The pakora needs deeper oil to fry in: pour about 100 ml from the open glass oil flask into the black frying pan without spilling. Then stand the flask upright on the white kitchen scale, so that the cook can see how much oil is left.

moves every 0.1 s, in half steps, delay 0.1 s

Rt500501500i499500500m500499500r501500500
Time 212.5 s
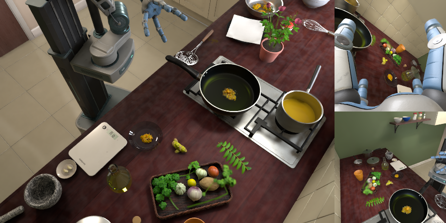C559 R496685469551518416415499448161t500407658i593500658m500593658r407500658e400665527

R502500494t500509500i492500500m500492500r508500500
R504502486501502498500t500508503i488500504m500488504r512500504
R508506469503504499500t500504500i496500500m500496500r504500500
R512508455504504498500t500502499i498500499m500498499r502500499
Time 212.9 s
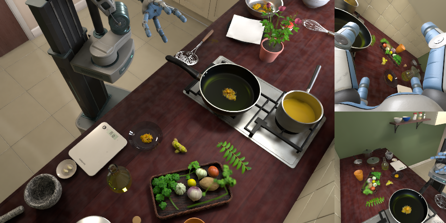C559 R497686464550519415414501450152t500414659i585500659m500585659r415500659e402666528

R516512437505506496500t500500498i501500498m500501498r499500498
R517516421505508496500t500502499i499500499m500499499r501500499e534508495
R519518408508510495500t500506501i491500502m500491502r509500502
R518520400509510494500t500518503i474500504m500474504r526500504
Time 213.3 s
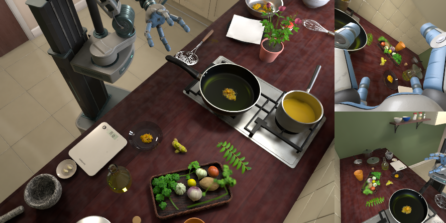C559 R500688450545521413411505455147t500417658i583500658m500583658r417500658e409667527

R515522398509510494500t500505501i493500501m500493501r507500501
R512524396509512494500t500495498i507500497m500507497r493500497
R507526396510514492500t500490498
R503528395510514492500
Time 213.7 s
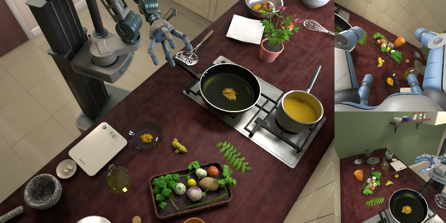C559 R503694425537525410407513465143t500418658i580500658m500580658r420500658e422664523

R497528396510514492500i504500499m500504499r496500499
R492528398511516490500
R485530400511516490500
R480532402509518489500
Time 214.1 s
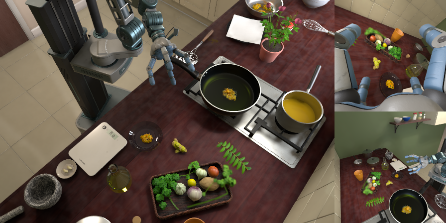C559 R501700406529530409405520476147t500417658i583500657m500583657r417500657e435661513

R472534402510520488500
R466536405510520488500
R459538408510520488500
R453540413511522486500
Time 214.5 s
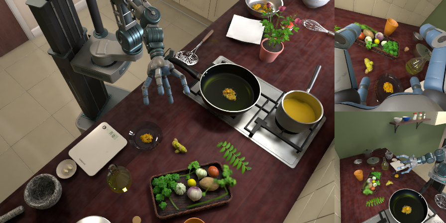C559 R494707386518535408405530492147t500417658i583500657m500583657r417500657e445658500

R448540417511524486500
R443540421511524486500
R437542427511526483500
R433544431511528483500
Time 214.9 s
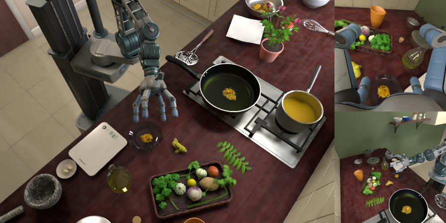C559 R482716369506541409409540513147t500417658i583500657m500583657r417500657e451658486

R432544435511528483500
R431544437509530482500
R433544441509530482500
R438544444509530482500
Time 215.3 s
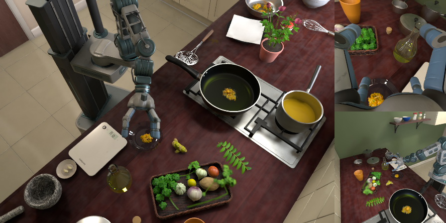C559 R467726355492548413420549535147t500417658i583500657m500583657r417500657e454660471

R445542448507530481500
R453538451506530483500
R466532460504526486500
R478524467503522488500
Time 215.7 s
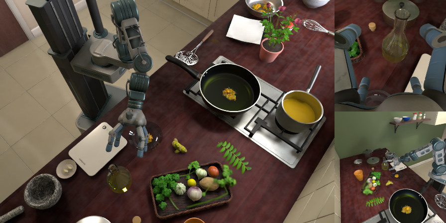C559 R457734345480554418436556553147t500417658i583500657m500583657r417500657e456663458

R488518478504516490500
R494512484502510494500
R496506491
R499500497500502500500
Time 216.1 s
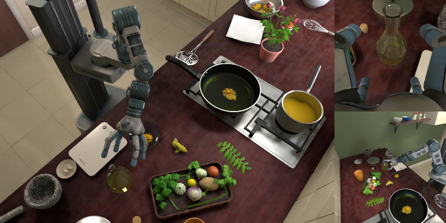C559 R455737341476557421444558559147t500417658i583500657m500583657r417500657e458666452

R500498500
hold
hold
R496504495
R493510488
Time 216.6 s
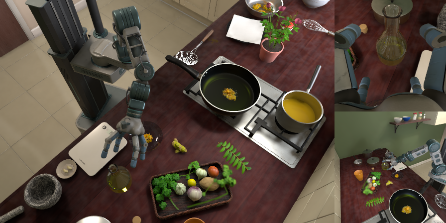C559 R455737341476557421444558559147t500417658i583500657m500583657r417500657e458666452

R487518475
R486526463
R483534452
R482540446
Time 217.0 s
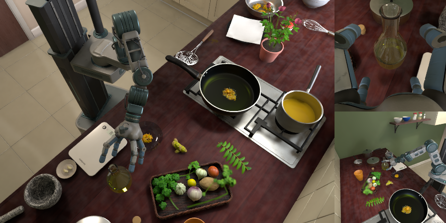C559 R452742335476557421444558559147t500417658i583500657m500583657r417500657e457669444

R482536450
R485530457t500504500i494500500m500494500r506500500
R493522470
R496514481t500504500
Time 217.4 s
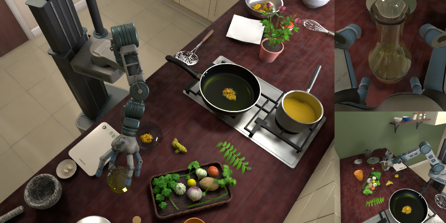C559 R449749325476557421444558559142t500419658i580500657m500580657r420500657e456674435

R498506492t500504500i495500500m500495500r505500500
Rt500504500
Rt500500499i498500500m500498500r502500500
Rt500505500i490500501m500490501r510500501
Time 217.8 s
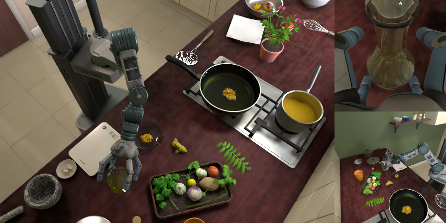C559 R449750323476557421444558559132t500424657i575500657m500575657r425500657e456675433

Rt500504500i495500500m500495500r505500500
Rt500505500i495500500m500499500r505500500
Rt500505500i496500500m500501500r499500500
Rt500505500i495500500
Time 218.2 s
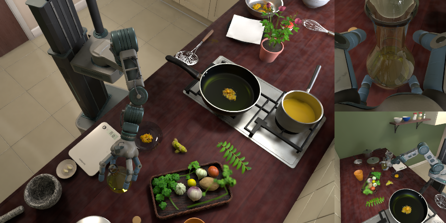C559 R449750323476557421444558559125t500430657i568500658m500573657r428500657e456675433

Rt500505500
Rt500505500i495500500
Rt500505500i495500500
Rt500505500i495500500
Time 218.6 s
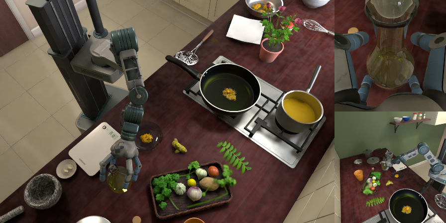C559 R449750323476557421444558559119t500436657i563500658m500574657r427500658e456675434

Rt500505500i495500500
Rt500505500i495500500
Rt500505500i495500500
Rt500505500i495500500
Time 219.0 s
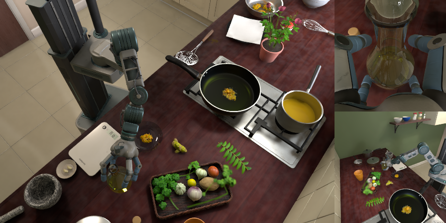C559 R449750323476557421444558559112t500443657i556500658m500574657r427500658e456675433

Rt500505500i495500500
Rt500505500i495500500
Rt500505500i495500500
Rt500505500i495500500
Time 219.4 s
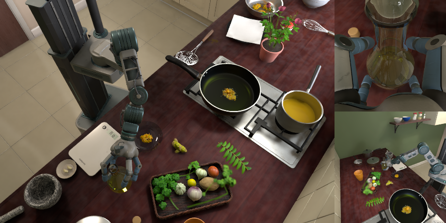C559 R449750323476557421444558559107t500448657i552500658m500574657r427500658e456675434

Rt500505500i495500500
Rt500502499i497500499m500496500r503500500
Rt500512497i480500495m500478500r521500500
Rt500522493i465500488m500461497r539500497
Rt500528491i457500483m500453494r547500493
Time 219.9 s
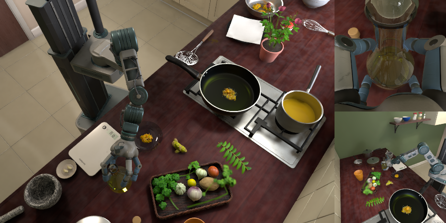C559 R449750323476557421444558559101t500452657i549500657m500571657r430500658e456675433

hold
hold
R499494502i459500484
R499482502
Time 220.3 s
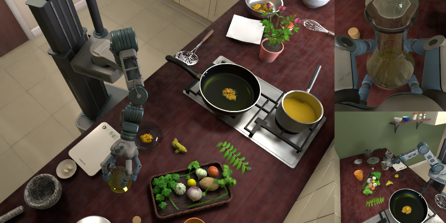C559 R449750323476557421444558559099t500453656i548500657m500571657r431500658e456675434

R502462501
R505442503
R513424513
R522412521
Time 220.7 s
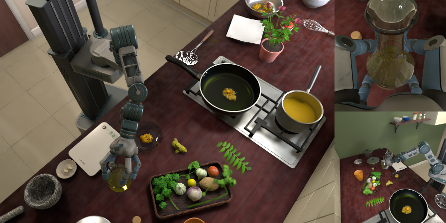C559 R449742324476557421444558559099t500453656i548500657m500571657r431500658e455671438

R534404531499496502500
R544408540500490504500
R544418547501480510500
R542432550502472515500
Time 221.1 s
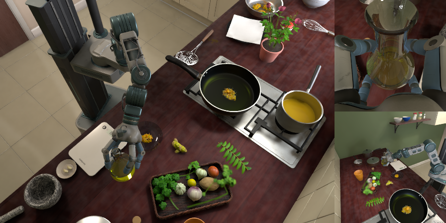C559 R458722332480556420438556555099t500453656i548500657m500571657r431500658e455665450

R535448546503468518500
R531460541503466518500
R530468538501464517500
R533470538501466517500
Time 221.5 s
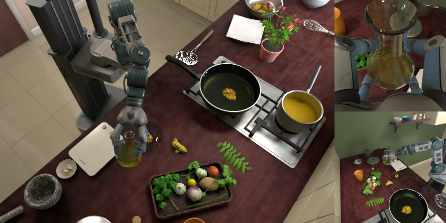C559 R464714340491556417421547540099t500453656i548500657m500571657r431500658e452660462

R535472539500466519500
R539474539498466518500
R541478540498466518500
R545478541498466518500
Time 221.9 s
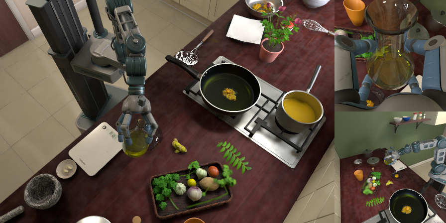C559 R472709348504555416408535518099t500453656i548500657m500571658r431500658e449659471

R550482541498466518500
R551482542496466517500
R555486544495466518500
R559488545494466517500t500525493m501454494
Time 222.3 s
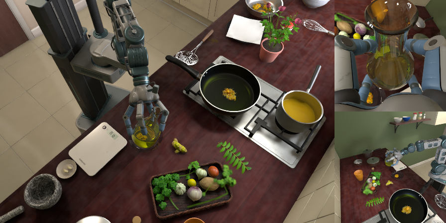C559 R483705357518554418403523494099t500453656i548500657m500571658r431500658e447658478

R564490545494466517500m501454494
R566492545494466517500m501454494r545499493
R571494545492466516500m501455494r545499493
R574498547492466516500m501455493r545499493
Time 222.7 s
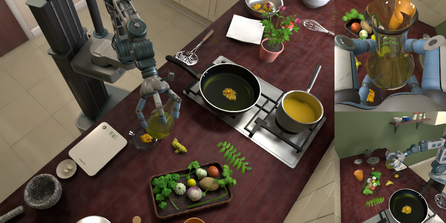C559 R497704367531553421405509469099t500453656i548500657m500570658r430500658e446658482

R578500549492466516500m501455493r545499493
R578502549490468515500m502455493r545499493
R582506550490466515500m502455493r545499493
R585508549488466516500i460499484m502455493r545499493
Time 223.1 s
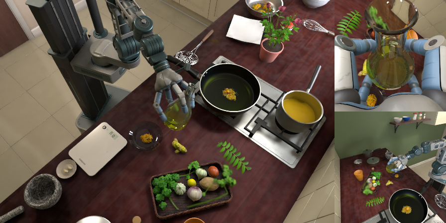C559 R514705377544553427416496447099t500453656i548500657m500570658r430500658e447658484

R582508545488466516500i460499484m502455493r545499493
R579510543489466514500i460499484m502455493r545499493
R575512538487466513500i460499484m502455493r545499493
R573512537484466514500i460499484m502455493r545499493
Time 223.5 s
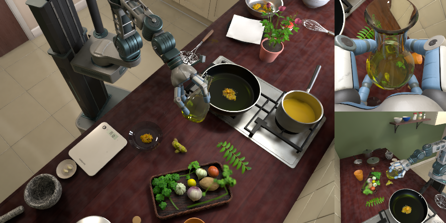C559 R534708388557552436435480427099t500453656i548500657m500570658r430500658e450658482

R569512532484468514500i460499484m502455493r545499493
R564512529484470514500i460499484m502455493r545499493
R554512523483472513500i460499484m502455493r545499493
R546510517484474511500i460499484m502455493r545499493
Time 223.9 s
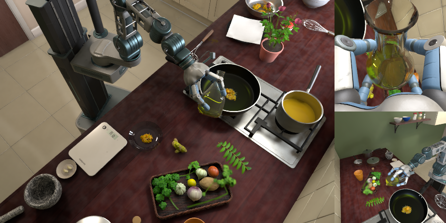C559 R547711393564551443453467418099t500453656i548500657m500570658r430500658e455659478

R533508512486478510500i460499484m502455493r545499493
R525504506487484509500i460499484m502455493r545499493
R514502504491490506500i460499484m502455493r545499493
R508498505493492503500i460499484m502455493r545499493
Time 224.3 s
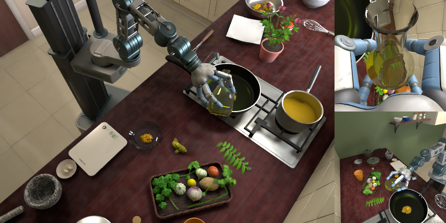C559 R554713396568550447468456416099t500453656i548500657m500570658r430500658e458659476

R502498501i460499484m502455493r545499493
Ri460499484m502455493r545499493
Ri460499484m502455493r545499493
Ri460499484m502455493r545499493
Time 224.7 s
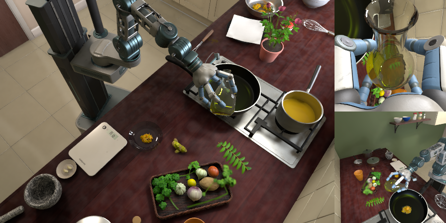C559 R555714396569550448471454416099t500453656i548500657m500570658r430500658e458659475

Ri460499484m502455493r545499493
Ri460499484m502455493r544499493
Ri460499484m502455493r544498493
R496496502i460499484m502455493r544498493
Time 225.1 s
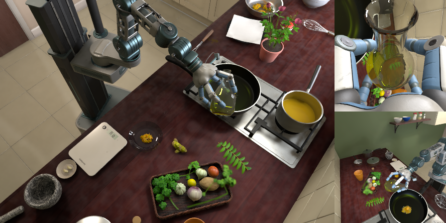C559 R555714396569550448470454416099t500453656i548500657m500570658r430500658e458659475

Ri460499484m503455493r544498493
Ri460499484m503455493r544498493
R500496500i460499484m503455493r544498493
Ri460498485m503455494r544498493
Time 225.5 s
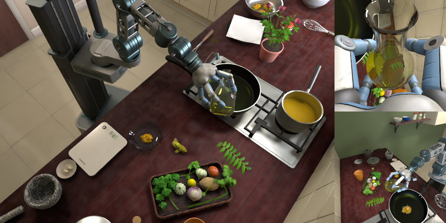C559 R555713396569550448470454416099t500453656i548500657m500570658r430500658e458659475

Ri460498485m503455494r544498493
R499496502497500501500i460498485m503455494r544498493
R502498501496496502500i460498484m503455493r544498493
R506500502492492505500i460498485m503455494r544498493
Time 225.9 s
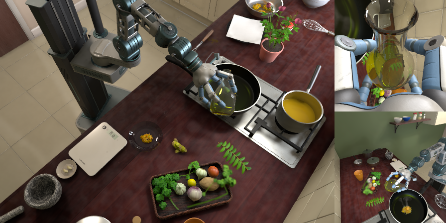C559 R555713396569550448471453417099t500453656i548500657m500570658r430500658e458659475

R511502498488488507500t500524494i460498485m503455494r544498493
R512502496484484511500i460498485m503455494r544498493
R512502493477480514500i460498485m503456494r544498493
R512504493473478516500i460498484m503456493r544498493
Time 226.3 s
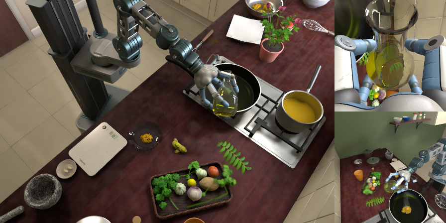C559 R557714395571550450482444419099t500453656i548500657m500570658r430500658e459660472

R512506493470480517500i460498484m503456493r544498493
R513504494470482517500t500528491i458500483m500452492r548500492
R513504499472482518500
R512504500473484516500
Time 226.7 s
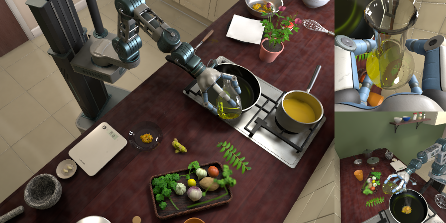C559 R560716394572548451502427431099t500453656i548500657m500570658r431500658e461661470

R510502499478486512500
R508502503483490508500
R504500500488494507500
R502498504492496505500
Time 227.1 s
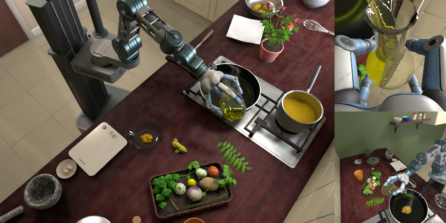C559 R563718394573547450514419443099t500453656i548500657m500570658r431500658e463661469

hold
hold
R498496499
hold
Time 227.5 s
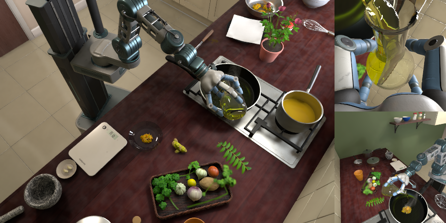C559 R563718394573547450516418445099t500453656i548500657m500570658r431500658e463661469

hold
hold
hold
hold
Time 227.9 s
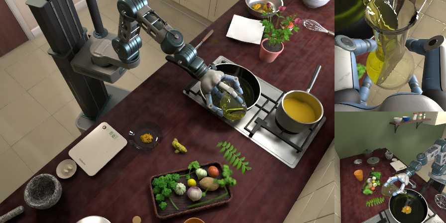C559 R563718394573547450516418445099t500453656i548500657m500570658r431500658e463661469

hold
hold
hold
hold
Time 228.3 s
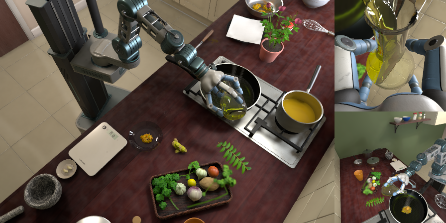C559 R563718394573547450516418445099t500453656i548500657m500570658r431500658e463661469

hold
hold
hold
hold
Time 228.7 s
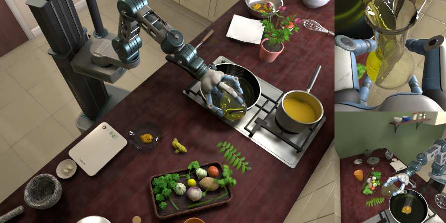C559 R563718394573547450516418445099t500453656i548500657m500570658r431500658e463661469

hold
hold
hold
hold
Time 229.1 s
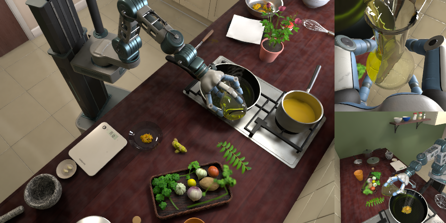C559 R563718394573547450516418445099t500453656i548500657m500570658r431500658e463661469

hold
hold
hold
hold
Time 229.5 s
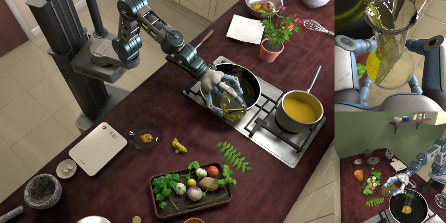C559 R563718394573547450516418445099t500453656i548500657m500570658r431500658e463661469

hold
hold
hold
hold
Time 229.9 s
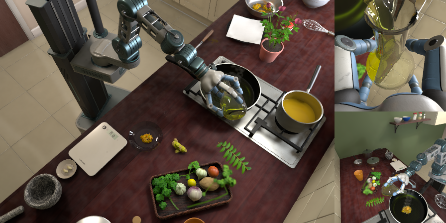C559 R563718394573547450516418445099t500453656i548500657m500570658r431500658e463661469

hold
hold
hold
R492494502512508493500
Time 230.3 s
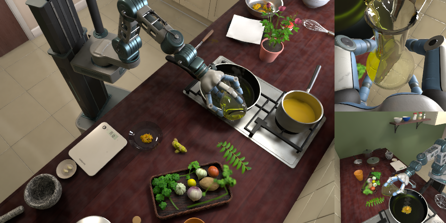C559 R563718394573547450516418445099t500453656i548500657m500570658r431500658e463661469

R486490500523514486500
R483486501528518482500
R483488504530518483500
R486490508530518483500
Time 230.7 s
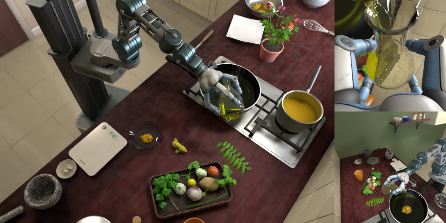C559 R560716394572548450502427432099t500453656i548500657m500570658r431500658e461661470

R486488508528520482500
R486488508528520482500
R485490509528520482500
R476490504527522484500
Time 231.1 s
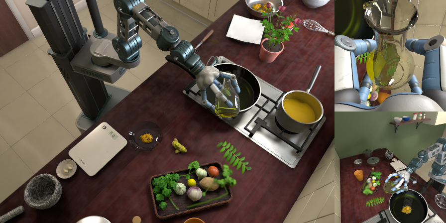C559 R558714395571550451483445418099t500453656i548500657m500570658r431500658e459660473

R464490496524524485500
R450488485524524485500
R437490476524526485500
R423490465522526483500
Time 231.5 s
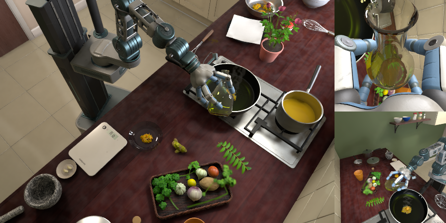C559 R549713394568552449463464414099t500453656i548500657m500570658r431500658e454659475

R412492460522526483500
R402492457521526485500
R398494456517524487500
R398496456515524488500
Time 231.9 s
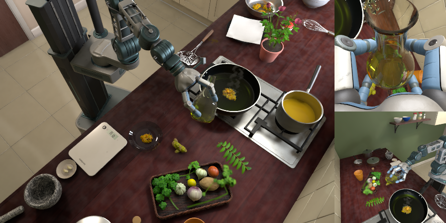C559 R530712385564553444443484419099t500453656i548500657m500570658r431500658e446658477

R396498458515522488500
R395500459515522488500
R394500461515522488500
R395500464515522488500
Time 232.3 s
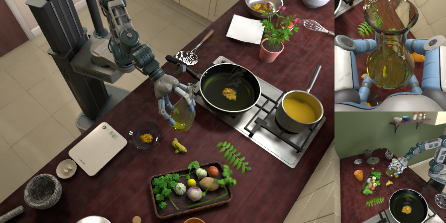C559 R505712375559554440428501430098t500453656i548500657m500570658r431500658e440658477

R394500468515522488500
R393504470516522486500
R392504472514524485500
R391508473514526485500
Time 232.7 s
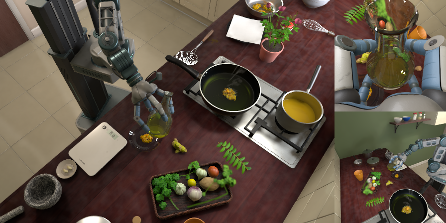C559 R486713369555555437420514442098t500453656i548500657m500570658r431500658e436658475

R394508477515526484500
R392510479516528482500
R391512481516528482500
R398516485516528482500
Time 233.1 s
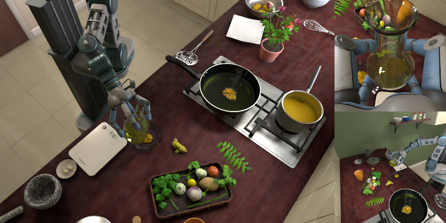C559 R460716363549556433413532464098t500453656i548500657m500570658r431500658e432659472

R405518489515530481500
R413520492515530481500
R418522495515530481500
R416532494515530481500
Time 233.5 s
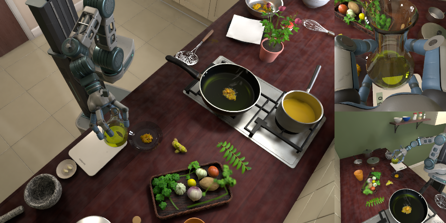C559 R441720361542557430413548487098t500453656i548500657m500570658r431500658e429658468

R413540495514528483500
R413554495510520488500
R419564493504510493500
R437568495502504497500
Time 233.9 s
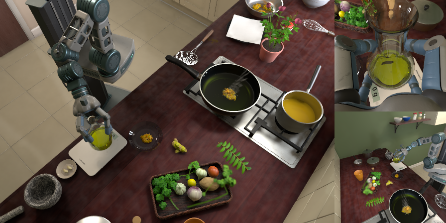C559 R425730359537558428418556503098t500453656i548500657m500570658r431500658e420658459

R456564498e455504448
R477554502e472506458
R492540502e483508470
R496526502e492506483
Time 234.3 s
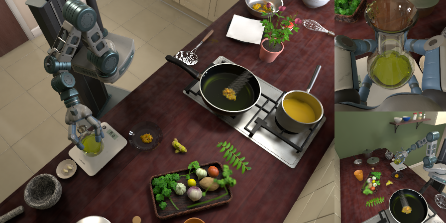C559 R417743358537558428418557504098t500453656i548500657m500570658r431500658e413659449

R499514502e496504491
Re502502497
hold
hold
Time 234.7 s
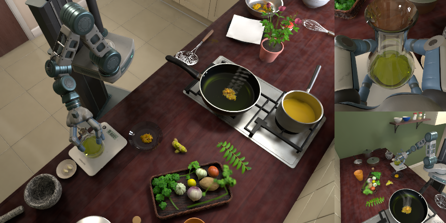C559 R417746358537558428418557504098t500453656i548500657m500570658r431500658e413660448

R499500502
hold
R500498500
hold
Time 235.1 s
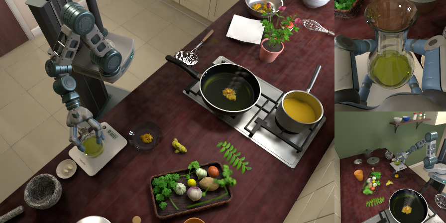C559 R416746358537559428418557504099t500453656i548500657m500570658r431500658e413660448

hold
hold
hold
hold
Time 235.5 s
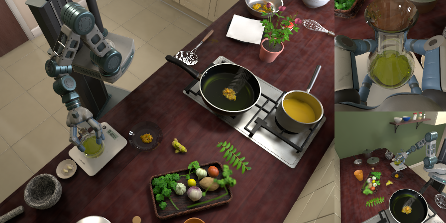C559 R417746358537559428418557504098t500453656i548500657m500570658r431500658e413660448

hold
hold
R500500500t500520495i469500490m500465497r534500497
Rt500506499i491500498m500490500r510500500
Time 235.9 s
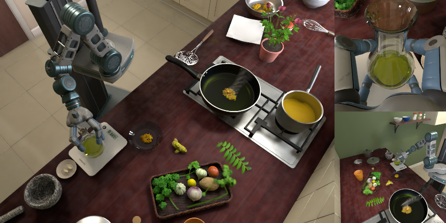C559 R417746358537559428418557504099t500453656i548500657m500570658r431500658e413660448

Rt500499500i501500500m500501500r499500500
Rt500497500i503500500m500503500r497500500
Rt500494500i506500500m500505500r495500500
Rt500473500i527500500m500518500r482500500
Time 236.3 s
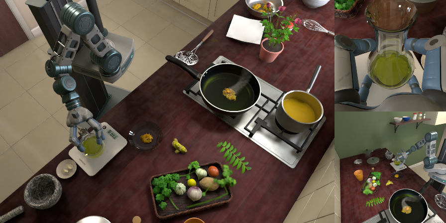C559 R417746358537559428418557504105t500450656i551500657m500574657r428500658e413660448

Rt500470500i529500499m500521499r478500499
Rt500479501i521500500m500511500r488500500
Rt500493500m500499500r500500499
Rm500492500r508500500
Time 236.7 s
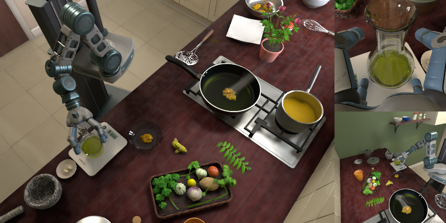C559 R416746358537559428418557504150t500421657i578500657m500590657r410500658e413660448

Rt500501500m500490500r510500500
Rm500491500r509500500
hold
hold
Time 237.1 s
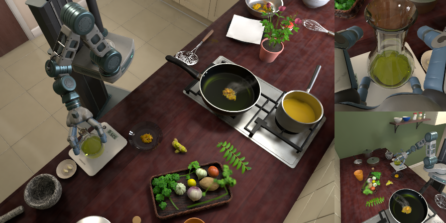C559 R416746358537559428418557504139t500422657i578500658m500579658r421500658e413660448

R499498502t500492500i507500500m500507500r493500500
R498494506t500486501i515500500m500515500r485500500
R494486513t500488500r486500500
R490470520t500493500
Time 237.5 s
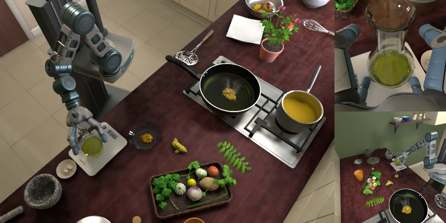C559 R416745359537559428418557504159t500411658i589500658m500589658r412500658e413659449

R486452526
R483434534
R482420539
R481414538
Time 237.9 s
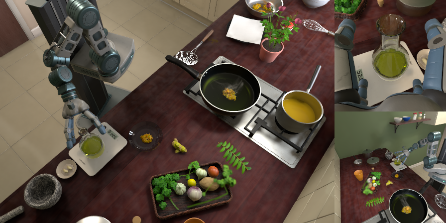C559 R413731366537559428418557505161t500407658i594500657m500594657r406500658e421658458

R483416534
R486426526
R490440520
R492460512
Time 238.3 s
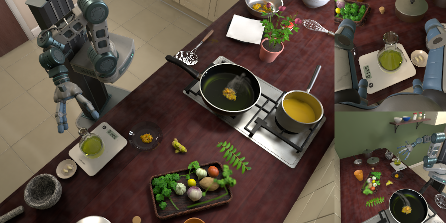C559 R410717372536559428418557505161t500407658i594500657m500594657r406500658e427658463

R496476507
R498488503
hold
hold
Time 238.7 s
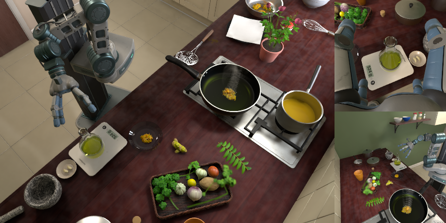C559 R409712373537559428418557505161t500407658i594500657m500594657r406500658e427658463

hold
hold
hold
R501500498
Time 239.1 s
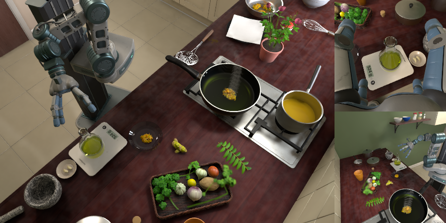C559 R409712373537559428418557504161t500407658i594500657m500594657r406500658e427658463

hold
hold
hold
hold
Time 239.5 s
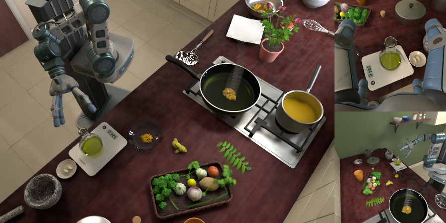C559 R409713373537559428418557504161t500407658i594500657m500594657r406500658e427658463

hold
hold
hold
hold
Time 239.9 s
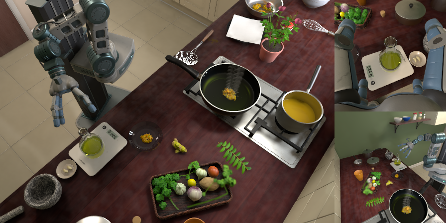C559 R409713373537559428418557504161t500407658i594500657m500594657r406500658e427658463

hold
hold
hold
hold
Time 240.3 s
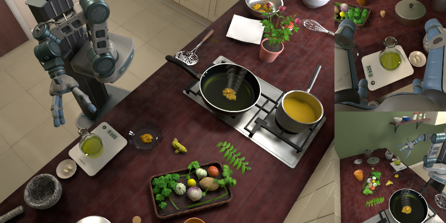C559 R409713373537559428418557504161t500407658i594500657m500594657r406500658e427658463

hold
hold
hold
hold
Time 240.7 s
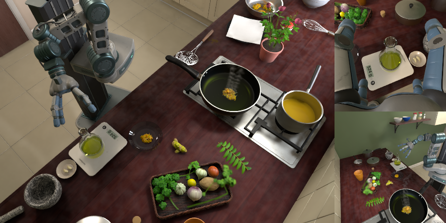C559 R409713373537559428418557504161t500407658i594500657m500594657r406500658e427658463

done
